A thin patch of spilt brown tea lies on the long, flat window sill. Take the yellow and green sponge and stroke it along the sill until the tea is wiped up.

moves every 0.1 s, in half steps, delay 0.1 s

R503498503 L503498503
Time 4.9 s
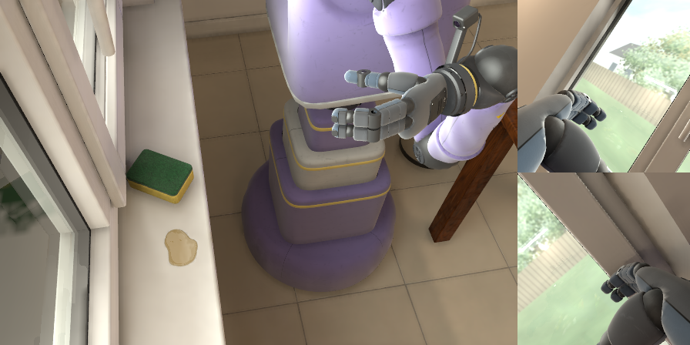C555 R448584459468517407406505533082t517489604i526592607m507592607e456610549 L528610353404517521524521595083t517511604i526408607m507408607e583678392

L496502501501502498500
L484510498501506496500
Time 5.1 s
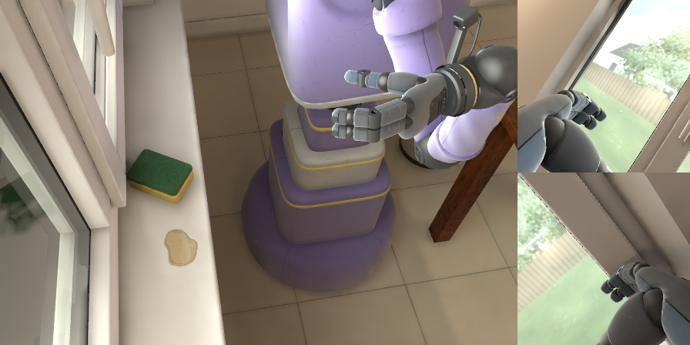C555 R448584459468517407406505534082t517489604i526592607m507592607e456610549 L527610353404517522525520595083t517511604i526408607m507408607e583678392

L464522493503512491500
L444534490506518485500
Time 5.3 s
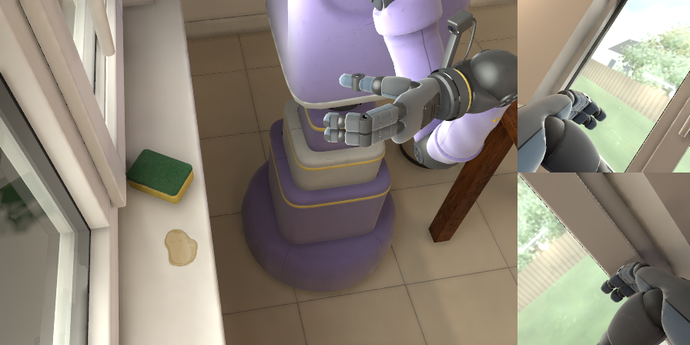C555 R448584459468517407406505534082t517489604i526592607m507592607e456610549 L524613352405520526530518594083t517511604i526408607m507408607e583678391

L430542493503522480500
L422544499502522477500
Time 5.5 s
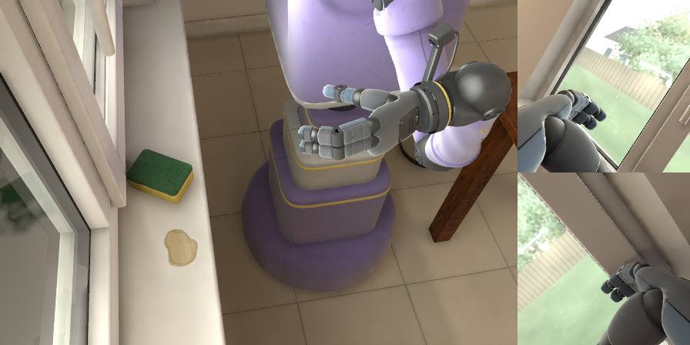C555 R448584459468517407406505534082t517489604i526592607m507592607e456610549 L516618351410526534539514591083t517511604i526408607m507408607e583677388

L419544506500518477500
L418544515497514473500
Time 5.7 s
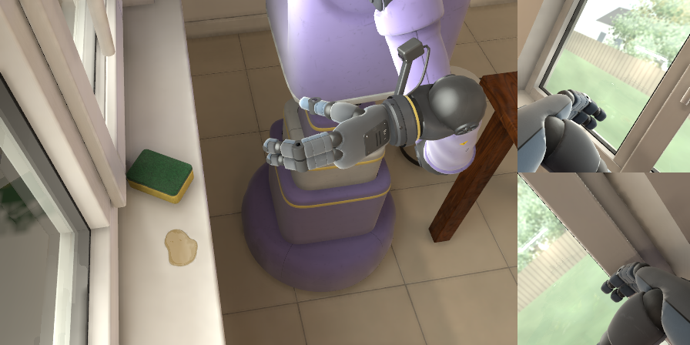C555 R448584459468517407406505534082t517489604i526592607m507592607e456610549 L507623352415534541546510588083t517511604i526408607m507408607e582675385

L420542522493510472500
L422542527493504472500
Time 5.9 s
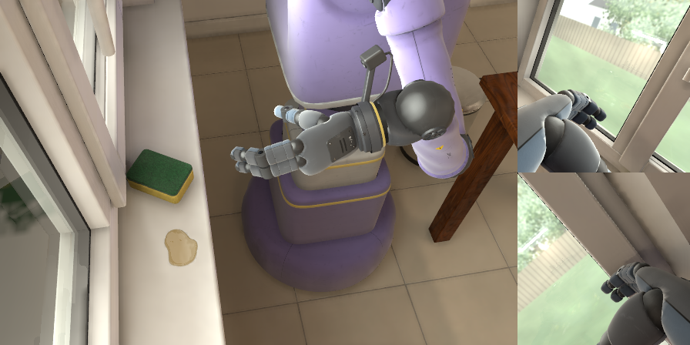C555 R448584459468517407406505534082t517489604i526592607m507592607e456610549 L498629354421543544551507586083t517511604i526408607m507408607e582672381

L423544531491500471500
L424544532489496471500
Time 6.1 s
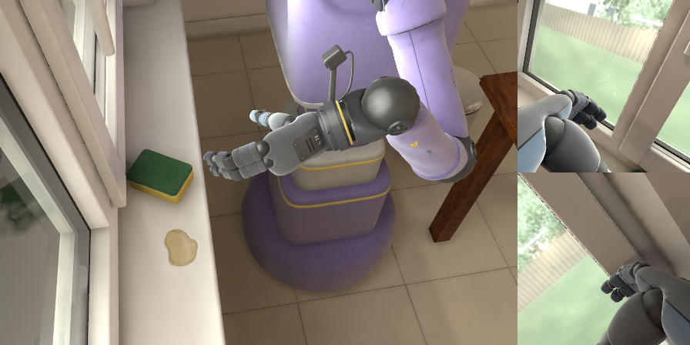C555 R448584459468517407406505534082t517489604i526592607m507592607e456610549 L489634357427553543552503585083t517511604i526408607m507408607e581669377

L426546533489490472500
L426548533489486472500
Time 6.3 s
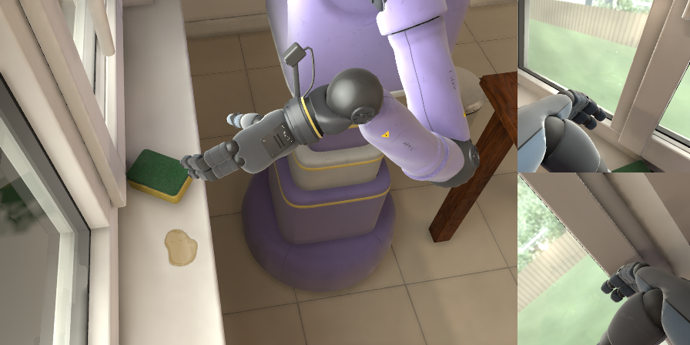C555 R448584459468517407406505534082t517489604i526592607m507592607e456610549 L481640360432562538550501587083t517511604i526408607m507408607e578665372

L434548529488486474500
L442544524489486477500
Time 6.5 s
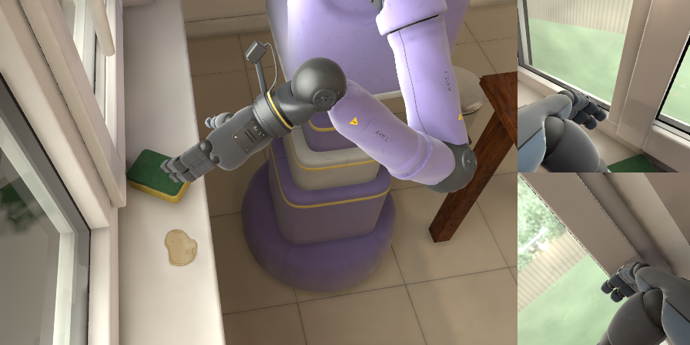C555 R448584459468517407406505534082t517489604i526592607m507592607e456610549 L474646363437570532545500589083t517511604i526408607m507408607e574660366

L457534518494488483500
L474522512495492490500
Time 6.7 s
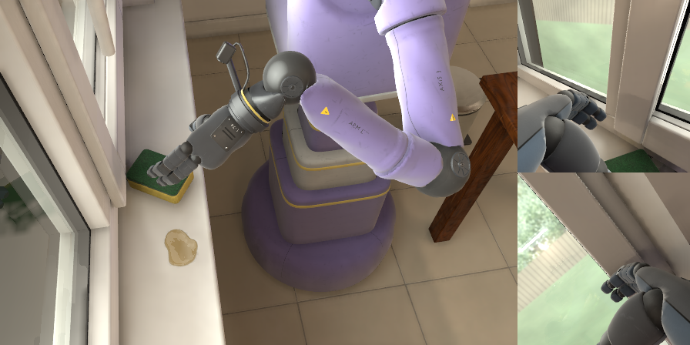C555 R448584459468517407406505534082t517489604i526592607m507592607e456610549 L468650364440576527541500591083t517511604i526408607m507408607e569656362

L489510507498496495500
hold
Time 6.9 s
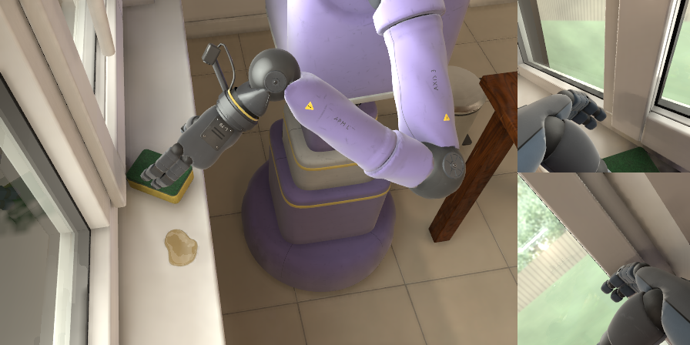C555 R448584459468517407406505534082t517489604i526592607m507592607e456610549 L467652365442577525539500592083t517511604i526408607m507408607e567655361

hold
hold
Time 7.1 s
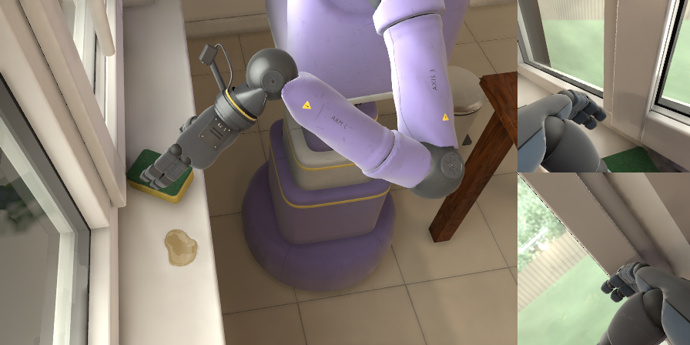C555 R449584459468517407406505534082t517489604i526592607m507592607e456610549 L467652365442577525539500592083t517511604i526408607m507408607e567655361

hold
hold
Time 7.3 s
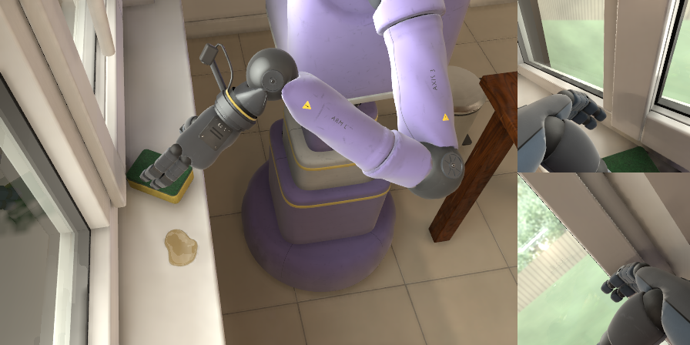C555 R448584459468517407406505533082t517489604i526592607m507592607e456610549 L467652365442577525539500592083t517511604i526408607m507408607e567655361

L504494506
hold
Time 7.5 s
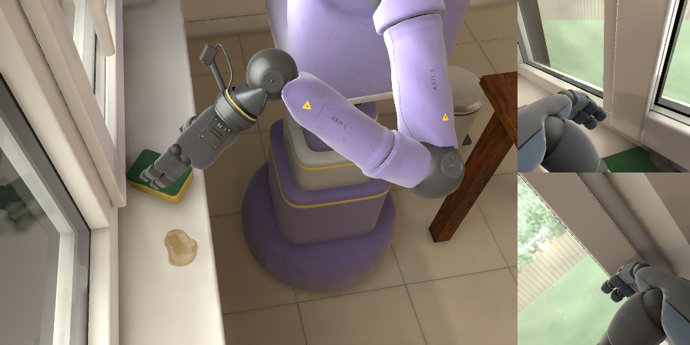C555 R448584459468517407406505534082t517489604i526592607m507592607e456610549 L467652365442577525539500592083t517511604i526408607m507408607e567655361

hold
hold
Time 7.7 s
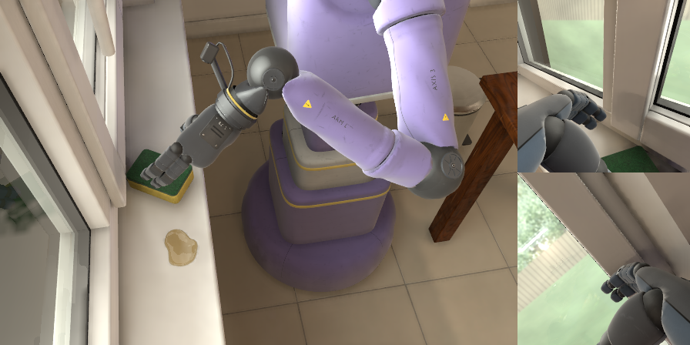C555 R448584459468517407406505534082t517489604i526592607m507592607e456610549 L467652365442577525539500592083t517511604i526408607m507408607e567655361

L498502506
L493510508
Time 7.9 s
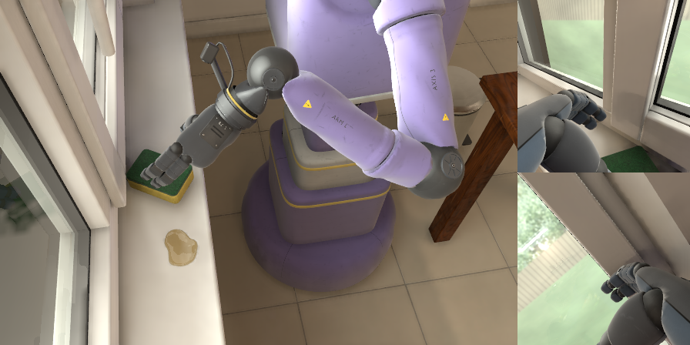C555 R448584459468517407406505534082t517489604i526592607m507592607e456610549 L467652366442577525539500592083t517511604i526408607m507408607e567655361

L483524511
L477534515
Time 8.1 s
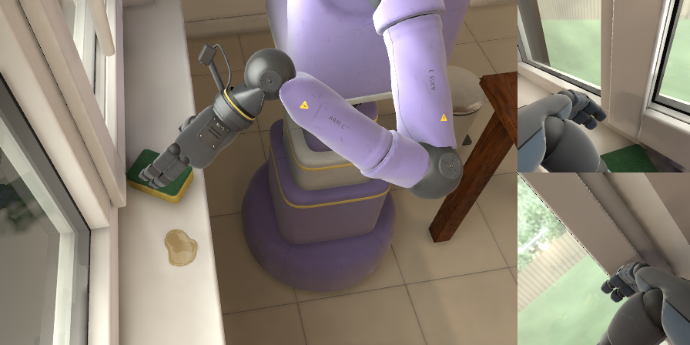C555 R448584459468517407406505534082t517489604i526592607m507592607e456610549 L465655366442577525539500592083t517511604i526408607m507408607e566655361

L477542515
L481546512t500499500
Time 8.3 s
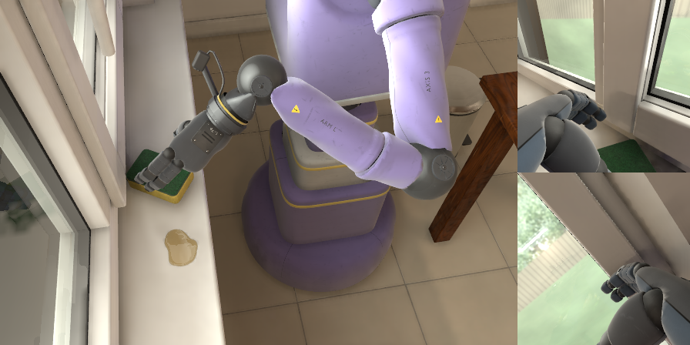C555 R448584459468517407406505534082t517489604i526592607m507592607e456610549 L462660368442577525539500592083t517511604i526408607m507408607e565657362

L488544510t500494502i500504501m500502501
L493538508t500496501i500505500m500505500
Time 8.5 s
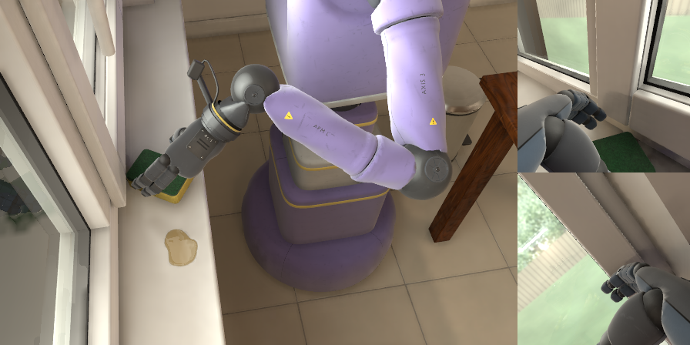C555 R448584459468517407406505534082t517489604i526592607m507592607e456610549 L460665369442577525539500592083t517509605i526409607m507409607e564660364

L496528505t500497501
L499516504i500500499m500500499
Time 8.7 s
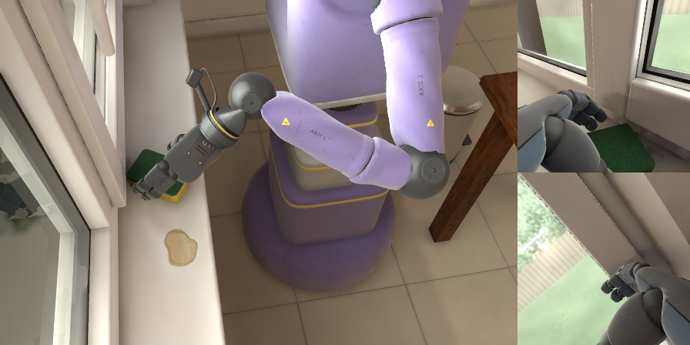C555 R448584459468517407406505534082t517489604i526592607m507592607e456610549 L460668369442577525539500592078t517507605i526412607m507412607e565661365

L501506503t500492501i500503500m500501500
Lt500499500i500501500
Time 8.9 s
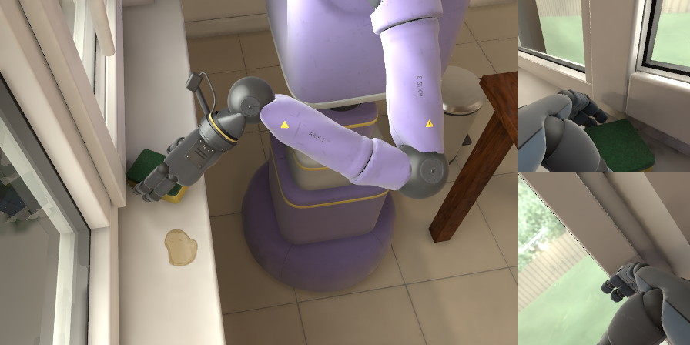C555 R448584459468517407406505534082t517489604i526592607m507592607e456610549 L459670369442577525540500592077t517505606i526412606m507412606e565662366

Lt500495501i500505501m500503501
Lt500498499i500506500m500506500
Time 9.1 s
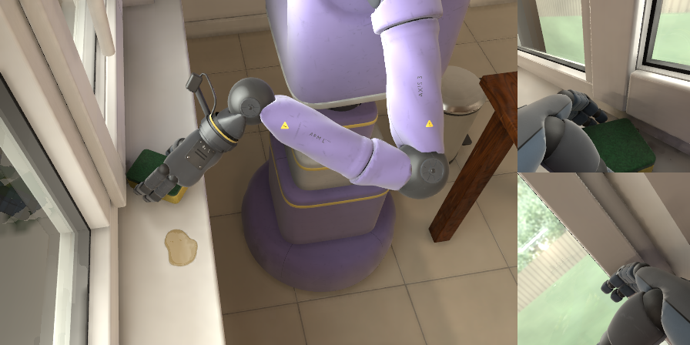C555 R448584459468517407406505534082t517489604i526592607m507592607e456610549 L460670369442577525539500592073t517503606i526414607m507414607e565662366

Lt500490500i500511500m500511500
Lt500492499i500511499m500511499
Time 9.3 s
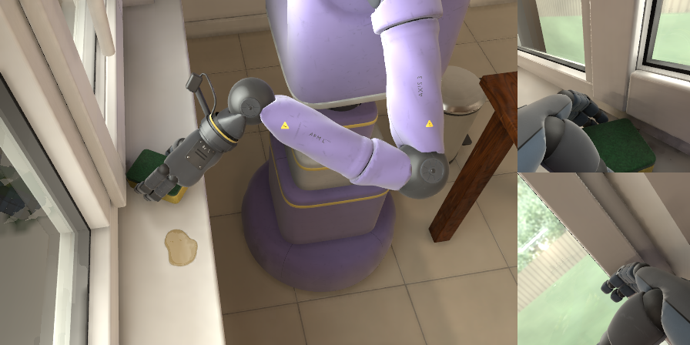C555 R448584459468517407406505534082t517489604i526592607m507592607e456610549 L460670369442577525539500592064t517499606i526419607m507419607e565662366

Lt499500500i500501500m500500499
Lt500487500i500509500m500505500
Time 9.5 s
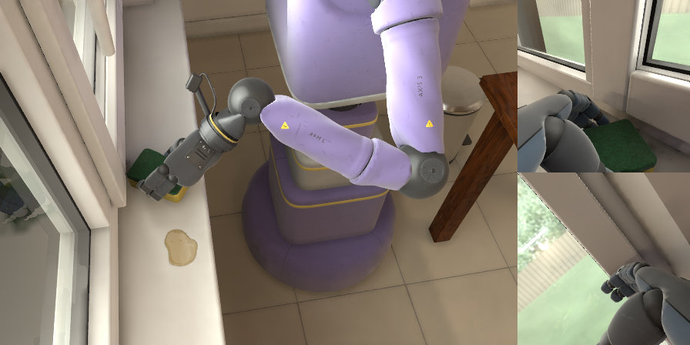C555 R448584459468517407406505534082t517489604i526592607m507592607e456610549 L460670369442577525539500592058t517497606i526423606m507423606e565662366

Lt501475498i500517498m500509500
Lt502469495i500522496m500512499
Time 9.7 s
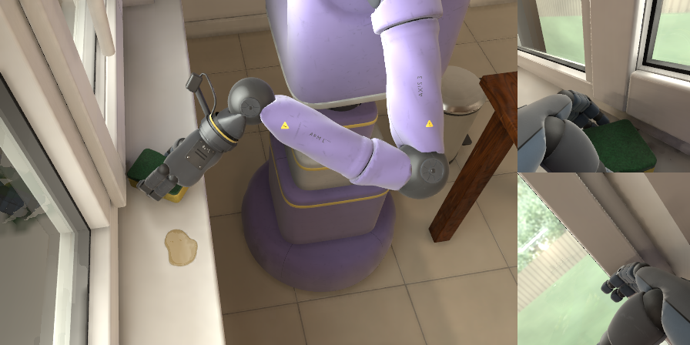C555 R448584459468517407406505534082t517489604i526592607m507592607e456610549 L460670369442577525539500592048t517490606i526426607m507426607e565662366

Lt502473494i500521495m500511498
Lt501481495i500517496m500510498
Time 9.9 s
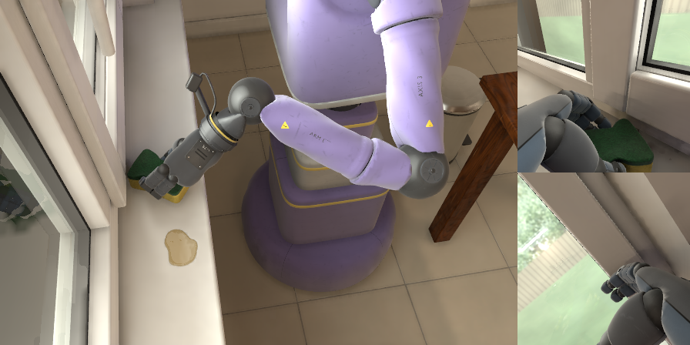C555 R448584459468517407406505534082t517489604i526592607m507592607e456610549 L460670369442577525539500592031t518479605i526433606m507433606e565662366

Lt500490498i500512498m500507500
Lt499495499i500508499
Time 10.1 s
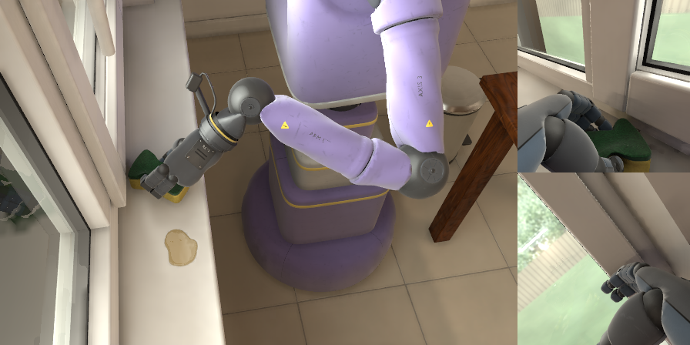C555 R448584459468517407406505534082t517489604i526592607m507592607e456610549 L459670369442577525539500592026t518478605i526436605m507436605e565662366

Lt499497500i500506500
Lt499497500i500505500m500503500
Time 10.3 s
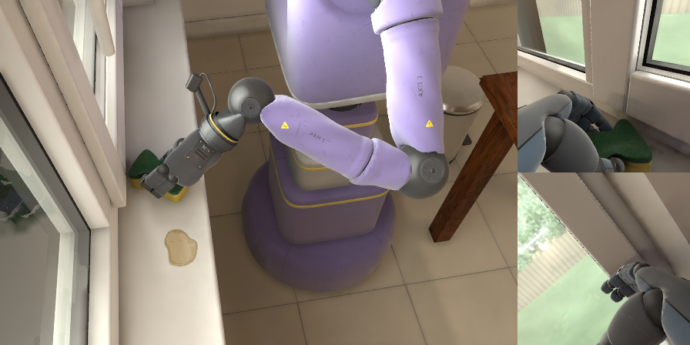C555 R448584459468517407406505534082t517489604i526592607m507592607e456610549 L459669369442577525539500592030t518481605i526435606m507435606e565662366

Lt499497500i500504500
Lt499497499
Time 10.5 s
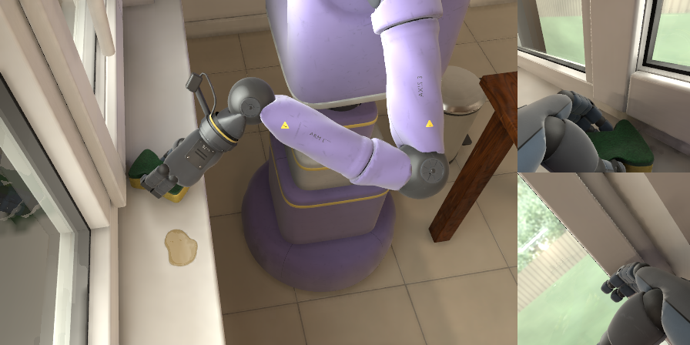C555 R448584459468517407406505534082t517489604i526592607m507592607e456610549 L460669369442577525539500592033t517483606i526435607m507435607e565662366

Li500504499m500503499
Lt500496499
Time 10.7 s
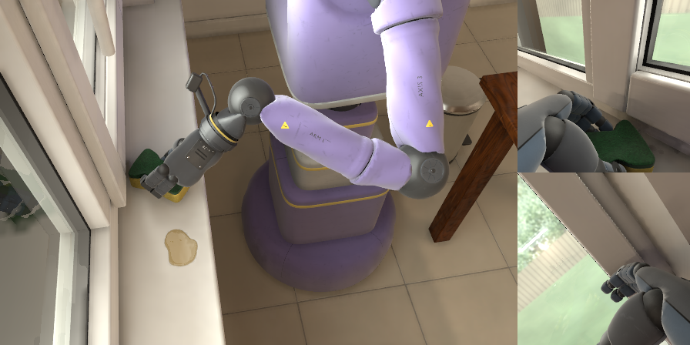C555 R448584459468517407406505534082t517489604i526592607m507592607e456610549 L460669369442577525539500592036t517486606i526435607m507435607e565662366

Li500503500m500503500
L504498501t500493499i500505499
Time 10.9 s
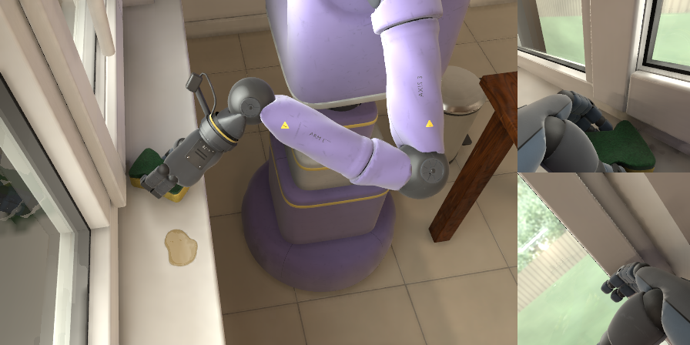C555 R448584459468517407406505534082t517489604i526592607m507592607e456610549 L460670369442577525539500592037t517487606i526434607m507434607e565662366

L508500496499498502500t500489499i500507499m500505499
L515502488t500488499i500508498
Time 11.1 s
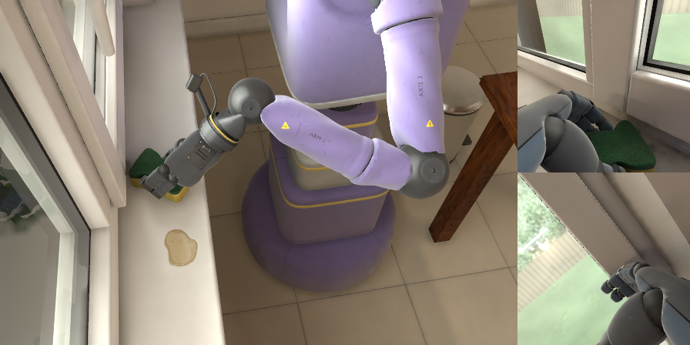C555 R448584459468517407406505534082t517489604i526592607m507592607e456610549 L460670369441577525539500592037t517487606i526434607m507434607e566662366

L524502475498494499500
L531500462498492499500
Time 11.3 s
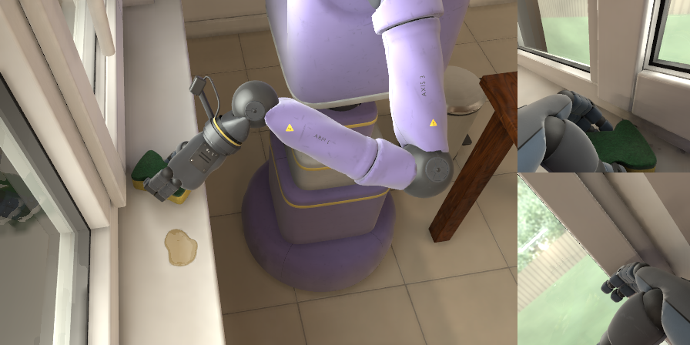C555 R448584459468517407406505534082t517489604i526592607m507592607e456610549 L462670366441577524537500593034t517485606i526436607m507435607e568662366

L532500454500492500500
L527500448500492500500
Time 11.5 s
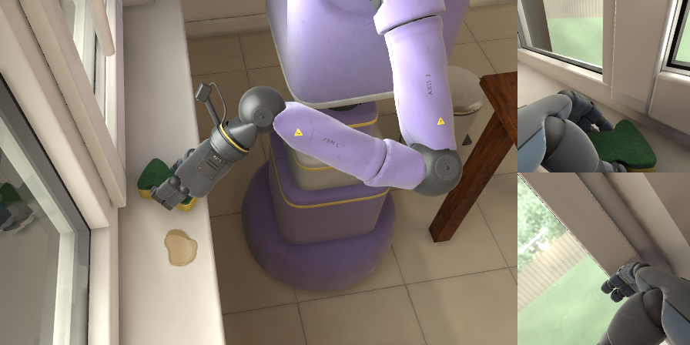C555 R448584459468517407406505533082t517489604i526592607m507592607e456610549 L465670361440577522535501594033t517485606i526436606m507436606e572662367

L522500446500490500500
L516500444500490500500
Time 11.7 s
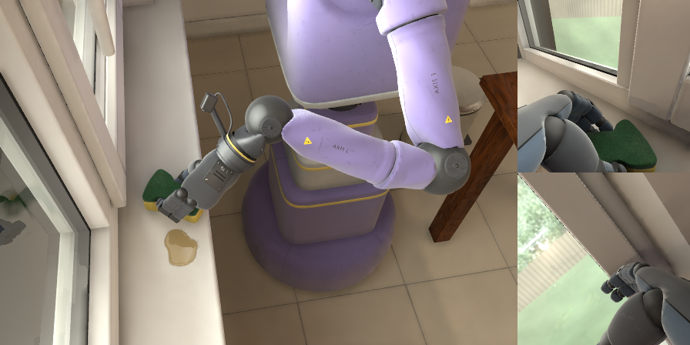C555 R449584459468517407406505533082t517489604i526592607m507592607e456610549 L468670355439577520532500595033t517485606i526436606m507436606e574661367

L514500443500490500500
L513500441500490500500
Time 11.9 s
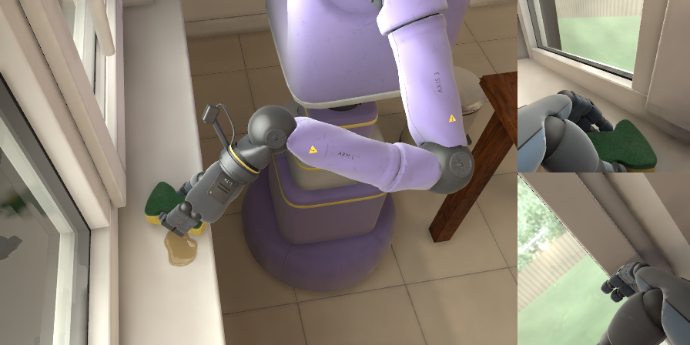C555 R448584459468517407406505533082t517489604i526592607m507592607e456610549 L469670349439577518528500596033t517485606i526436606m507436606e575661367

L513500441500490500500
L512500443498492499500
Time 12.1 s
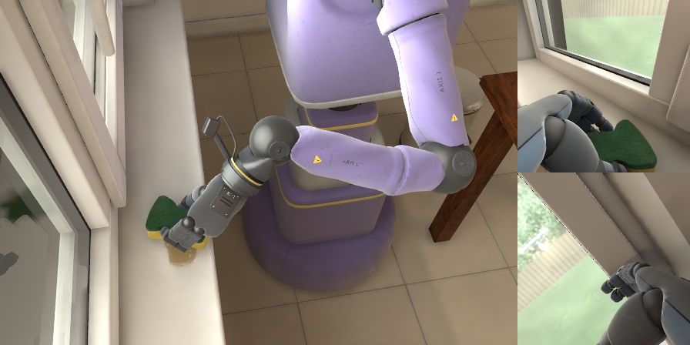C555 R448584459468517407406505533082t517489604i526592607m507592607e456610549 L470670343438577516525500597033t517485606i526436606m507436606e575661367

L512500443
L512500443500498500500
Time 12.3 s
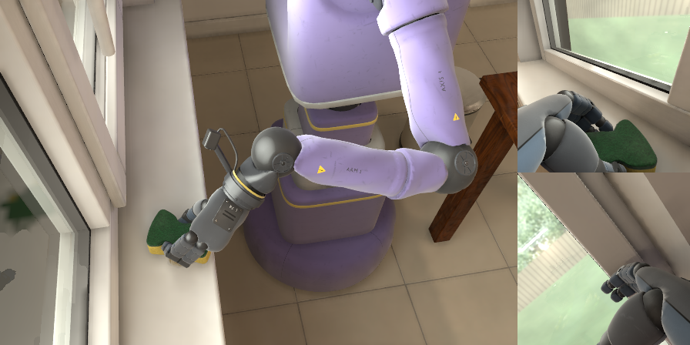C555 R448584459468517407406505533082t517489604i526592607m507592607e456610549 L471671336438577514523501597033t518485606i526436606m507436606e576660366

L511500440
L511500442
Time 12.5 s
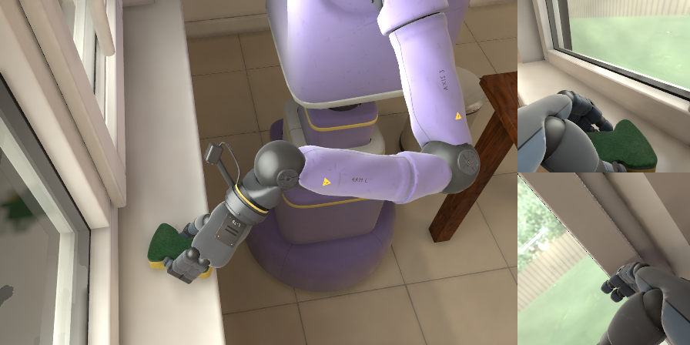C555 R448584459468517407406505533082t517489604i526592607m507592607e456610549 L472671330438577515523500597033t518485606i526436606m507436606e576659366

L508500454
L506500472
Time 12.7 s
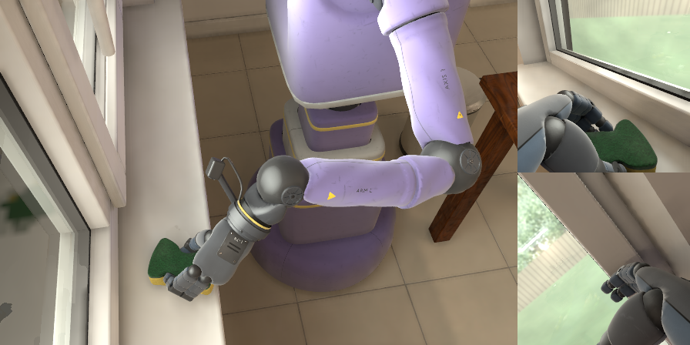C555 R448584459468517407406505534082t517489604i526592607m507592607e456610549 L473671325438577514523500597033t518485606i526436606m507436606e575657365

L501498498
L497500520
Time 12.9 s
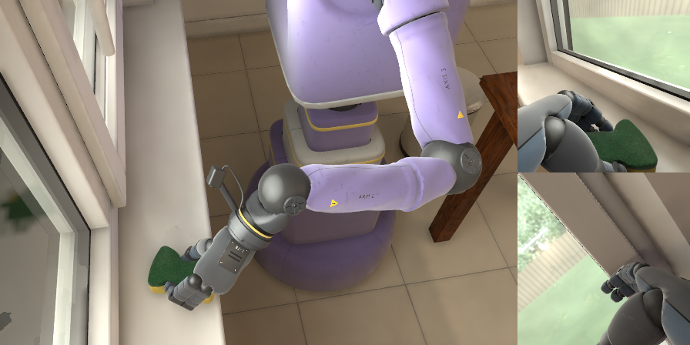C555 R448584459468517407406505534082t517489604i526592607m507592607e456610549 L473671324438577514523500597033t518485606i526436606m507436606e575657365

L494500540
L492500557
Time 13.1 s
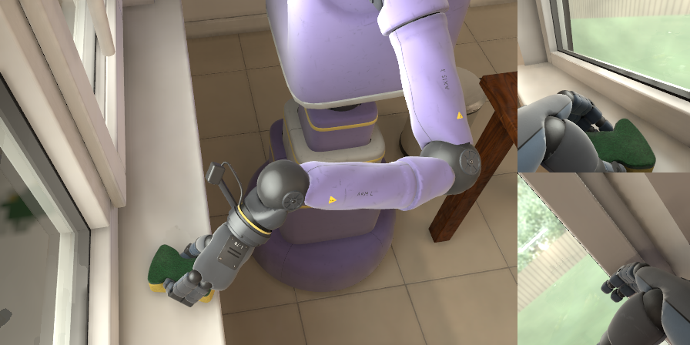C555 R449584459468517407406505534082t517489604i526592607m507592607e456610549 L473671327438577514523501597032t517484606i526436606m507436606e575658365

L492500563
L490500562
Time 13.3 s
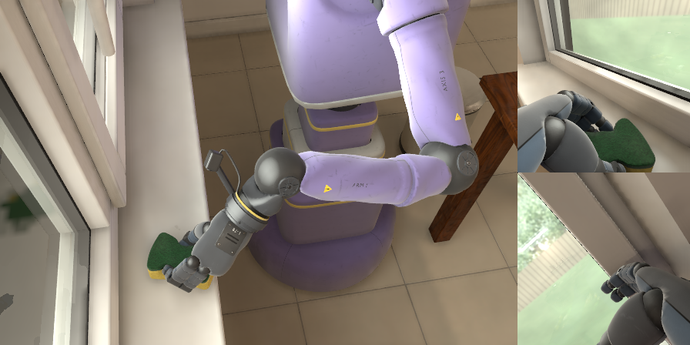C555 R448584459468517407406505534082t517489604i526592607m507592607e456610549 L472671333438577514523501597032t517484606i526436606m507436606e575660367

L490502562500504500500
L490502562500508500500
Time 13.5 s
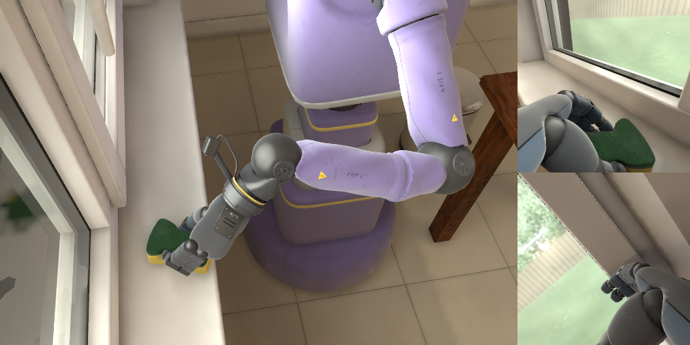C555 R448584459468517407406505534082t517489604i526592607m507592607e456610549 L470671339438577514524501597032t517484606i526436606m507436606e574662368

L492500561501508498500
L492500561503510499500
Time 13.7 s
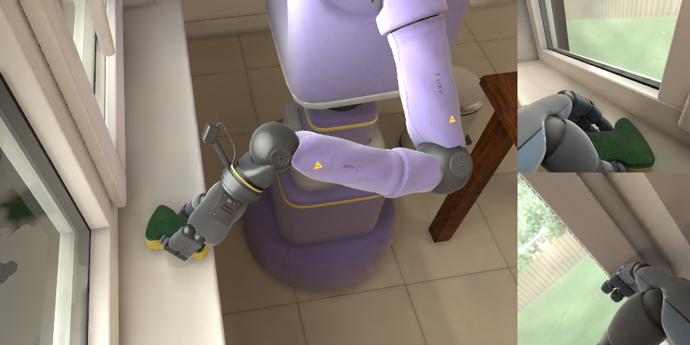C555 R448584459468517407406505534082t517489604i526592607m507592607e456610549 L469671345439577516526501596032t517484606i526436606m507436606e574663368

L490502562502510501500
L488502562500510500500
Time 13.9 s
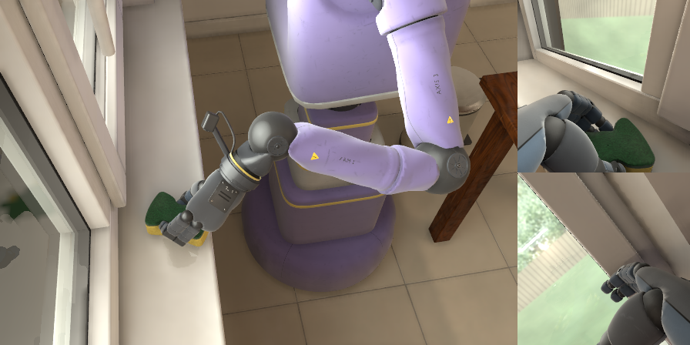C555 R448584459468517407406505534082t517489604i526592607m507592607e456610549 L468671351439577518530501595032t517484606i526436606m507436606e573664369

L486500561500510500500
L484500560500510500500
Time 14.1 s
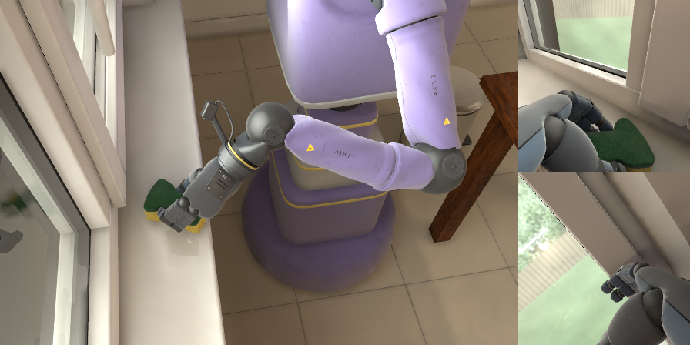C555 R448584459468517407406505534082t517489604i526592607m507592607e456610549 L467671357440577520533501594032t517484606i526436606m507436606e572665369

L483502558501508498500
L482500555503508499500
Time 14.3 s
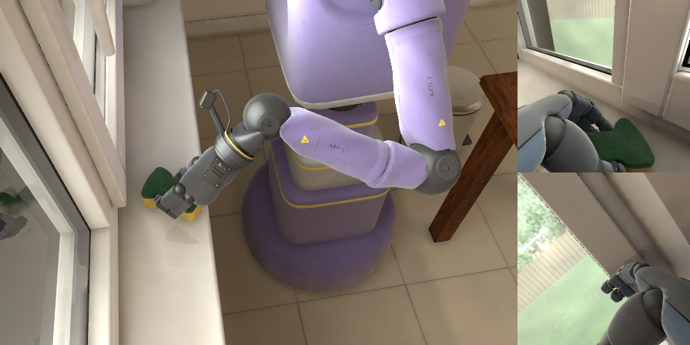C555 R448584459468517407406505534082t517489604i526592607m507592607e456610549 L465671363440577522536501593032t517484606i526436606m507436606e570666370

L484500543502508501500
L489502530
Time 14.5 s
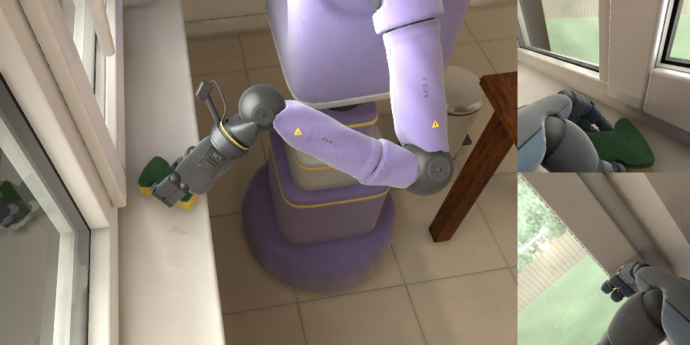C555 R448584459468517407406505534082t517489604i526592607m507592607e456610549 L463671367441577524538501592032t517484606i526436606m507436606e568666370

L494502517
L498500510
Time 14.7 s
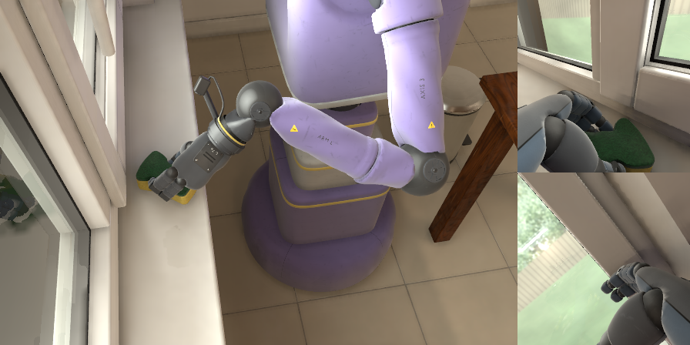C555 R448584459468517407406505534082t517489604i526592607m507592607e456610549 L462671369441577524539501592032t517484606i526436606m507436606e567667370

L500500506
hold
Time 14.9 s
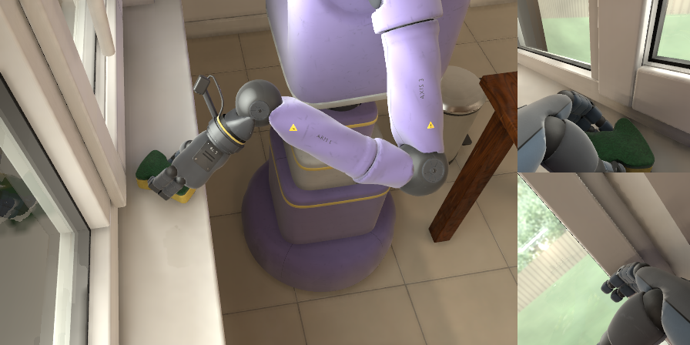C555 R449584459468517407406505534082t517489604i526592607m507592607e456610549 L462671369441577524539501592032t517484606i526436606m507436606e567667370

L501496503500500500500
Lt500499500i500499500m500497500
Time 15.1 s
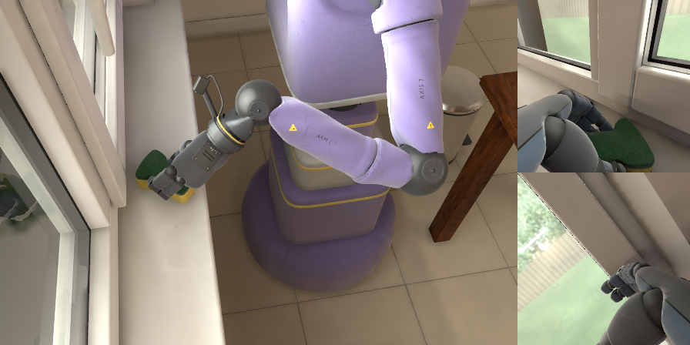C555 R448584459468517407406505534082t517489604i526592607m507592607e456610549 L462670369441577524539501592032t517484606i526436606m507436606e567667370

Lt500513501i500487501m500486501
Lt500520500i500480500m500480500
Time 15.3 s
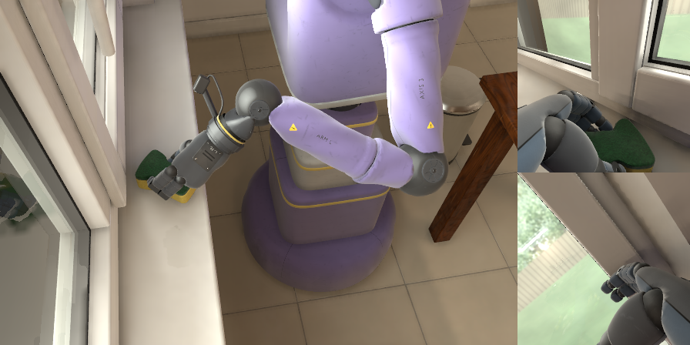C555 R448584459468517407406505534082t517489604i526592607m507592607e456610549 L462670369441577524539501592043t517489607i526430607m507430607e567667370

Lt500518498i500483499m500483499
Lt500513498i500489499m500488499
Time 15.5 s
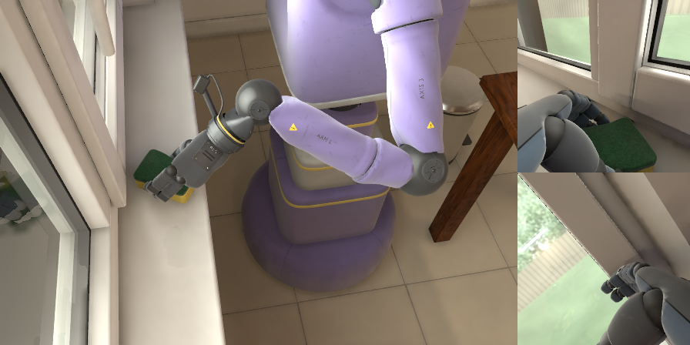C555 R448584459468517407406505534082t517489604i526592607m507592607e456610549 L462671369441577524539500592068t517501606i526417607m507417607e567667370

Lt500505499i500497500m500496500
Lt500501500m500500501
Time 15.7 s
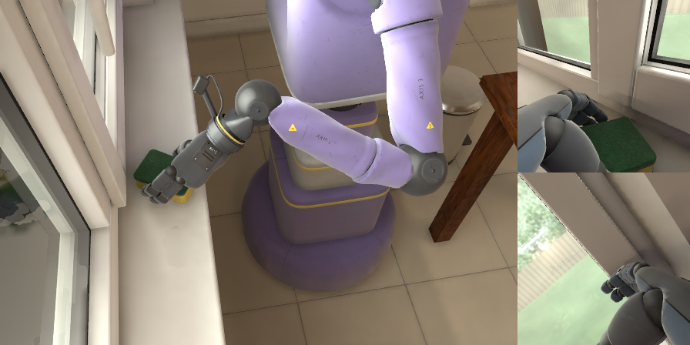C555 R448584459468517407406505534082t517489604i526592607m507592607e456610549 L462671369441577524539500592079t517507605i526413606m507413606e567667370

L503494503t500504499i500495500m500495500
L503486503
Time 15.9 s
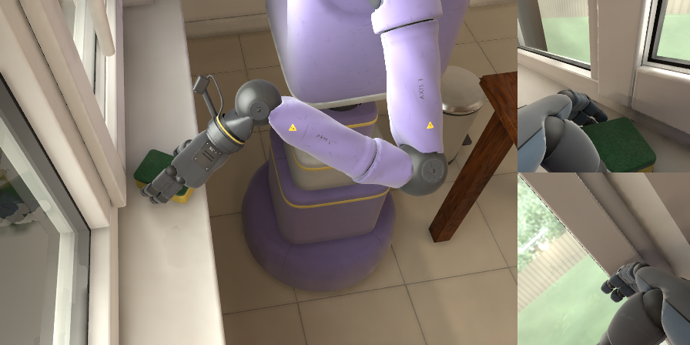C555 R448584459468517407406505534082t517489604i526592607m507592607e456610549 L462670369441577524539500592079t517508605i526413607m507413607e567667370

L508472503
L518448498
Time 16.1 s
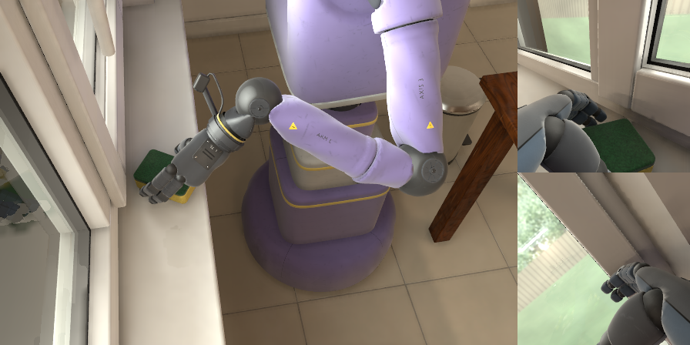C555 R448584459468517407406505534082t517489604i526592607m507592607e456610549 L463668369441577524539500592083t517511604i526409607m507409607e566666369

L531428490
L547420481
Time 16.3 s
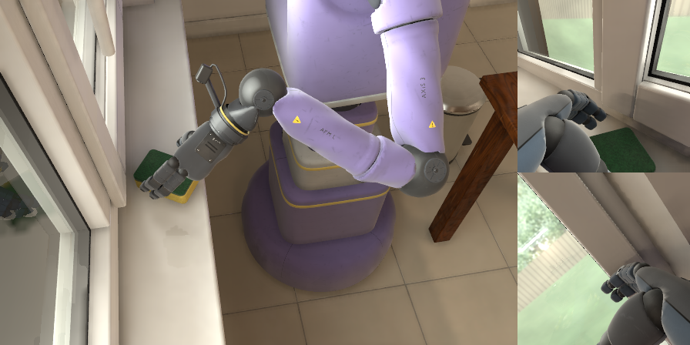C555 R448584459468517407406505533082t517489604i526592607m507592607e456610549 L465661368441577524538500592083t517511604i526408606m507408606e567663367

L560422477
L563432474
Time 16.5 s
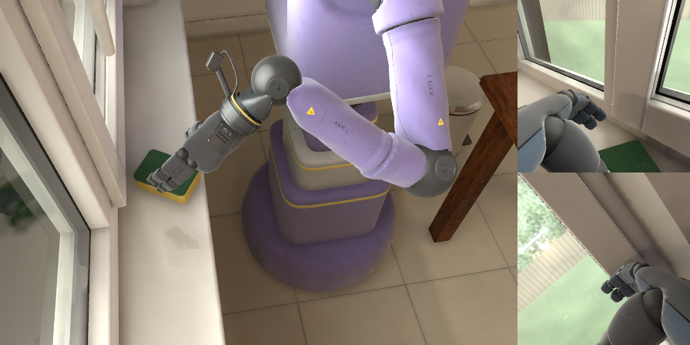C555 R448584459468517407406505533082t517489604i526592607m507592607e456610549 L472652365441577524538501592083t517511604i526408606m507408606e570661366

L558444475
L543462482
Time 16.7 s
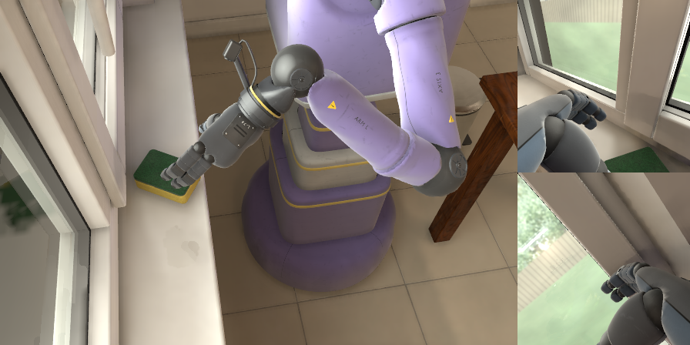C555 R449584459468517407406505533082t517489604i526592607m507592607e456610549 L478646362441577524539501592083t517511604i526408606m507408606e572660366

L527476491
L514488497
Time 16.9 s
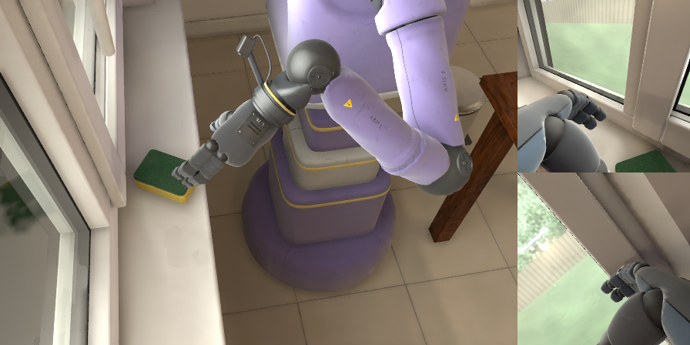C555 R448584459468517407406505533082t517489604i526592607m507592607e456610549 L481644360441577524539500592083t517511604i526408606m507408606e573661366

hold
hold
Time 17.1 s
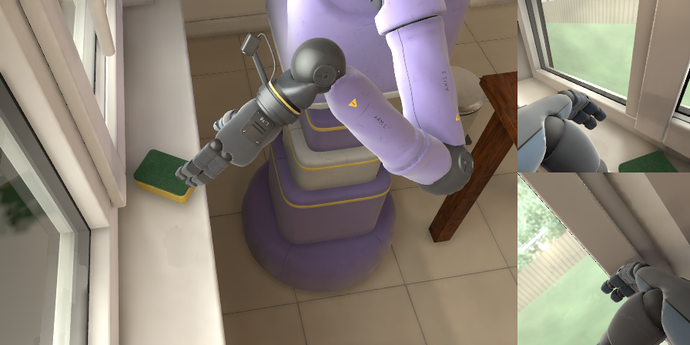C555 R448584459468517407406505533082t517489604i526592607m507592607e456610549 L481644360441577524539500592083t517511604i526408606m507408606e573661367

L501496503
hold
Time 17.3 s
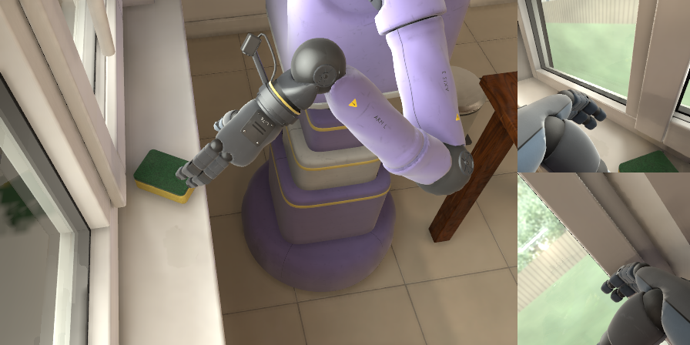C555 R448584459468517407406505534082t517489604i526592607m507592607e456610549 L481644360441577524539500592083t517511604i526408606m507408606e573661366

hold
hold
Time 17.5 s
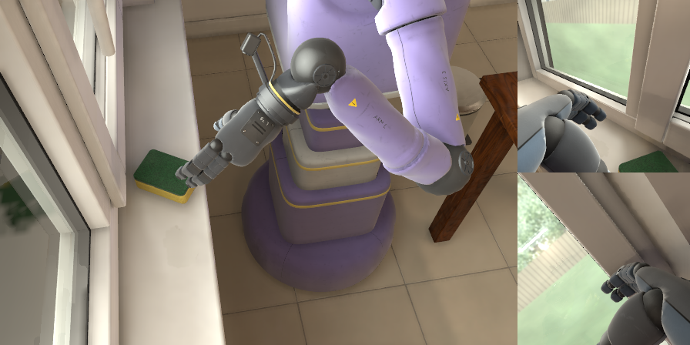C555 R448584459468517407406505534082t517489604i526592607m507592607e456610549 L481644360441577524539500592083t517511604i526408606m507408606e573660366

hold
hold
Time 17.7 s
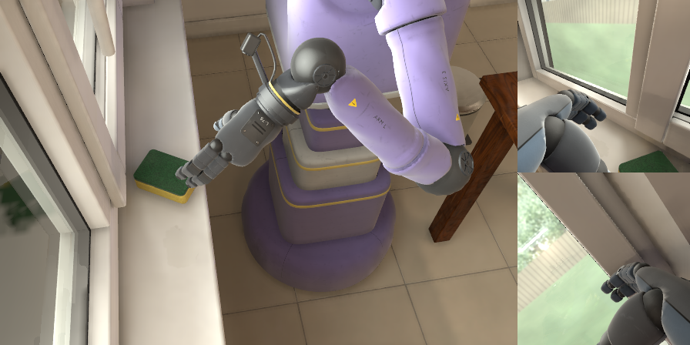C555 R448584459468517407406505534082t517489604i526592607m507592607e456610549 L481644360441577524539500592083t517511604i526408606m507408606e573660366

L501498503500502500500
hold
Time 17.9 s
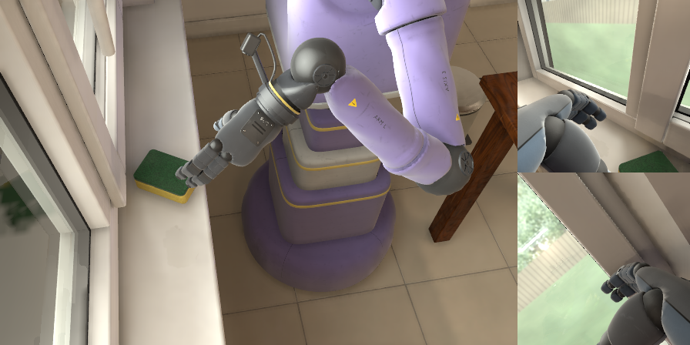C555 R448584459468517407406505534082t517489604i526592607m507592607e456610549 L481644360441577525539500592083t517511604i526408606m507408606e573660366

hold
hold
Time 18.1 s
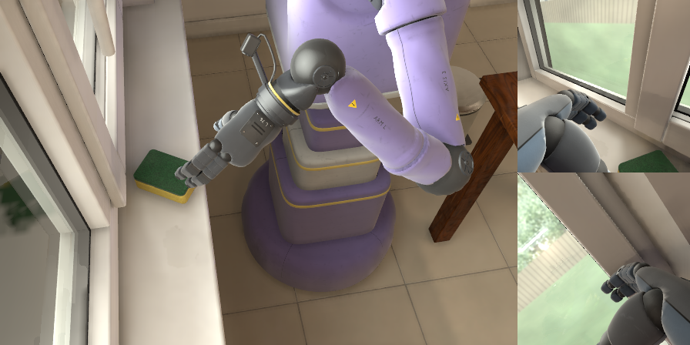C555 R448584459468517407406505534082t517489604i526592607m507592607e456610549 L481644360441577525539500592083t517511604i526408606m507408606e573661366

hold
hold
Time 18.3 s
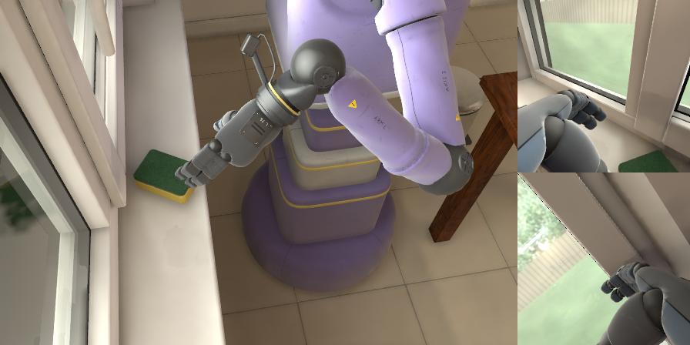C555 R448584459468517407406505534082t517489604i526592607m507592607e456610549 L481644360441577525539500592083t517511604i526408606m507408606e573661366

hold
hold
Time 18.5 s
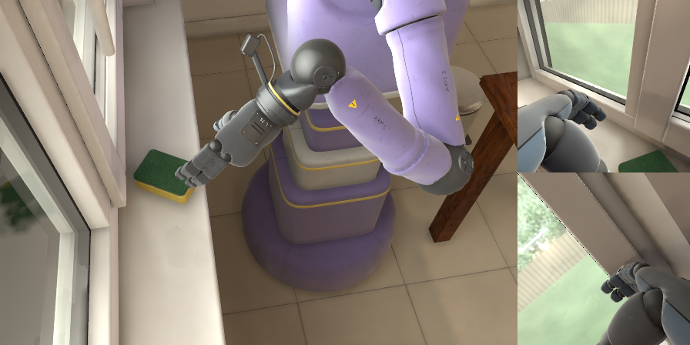C555 R448584459468517407406505534082t517489604i526592607m507592607e456610549 L481644360441577525539500592083t517511604i526408606m507408606e573661366

done
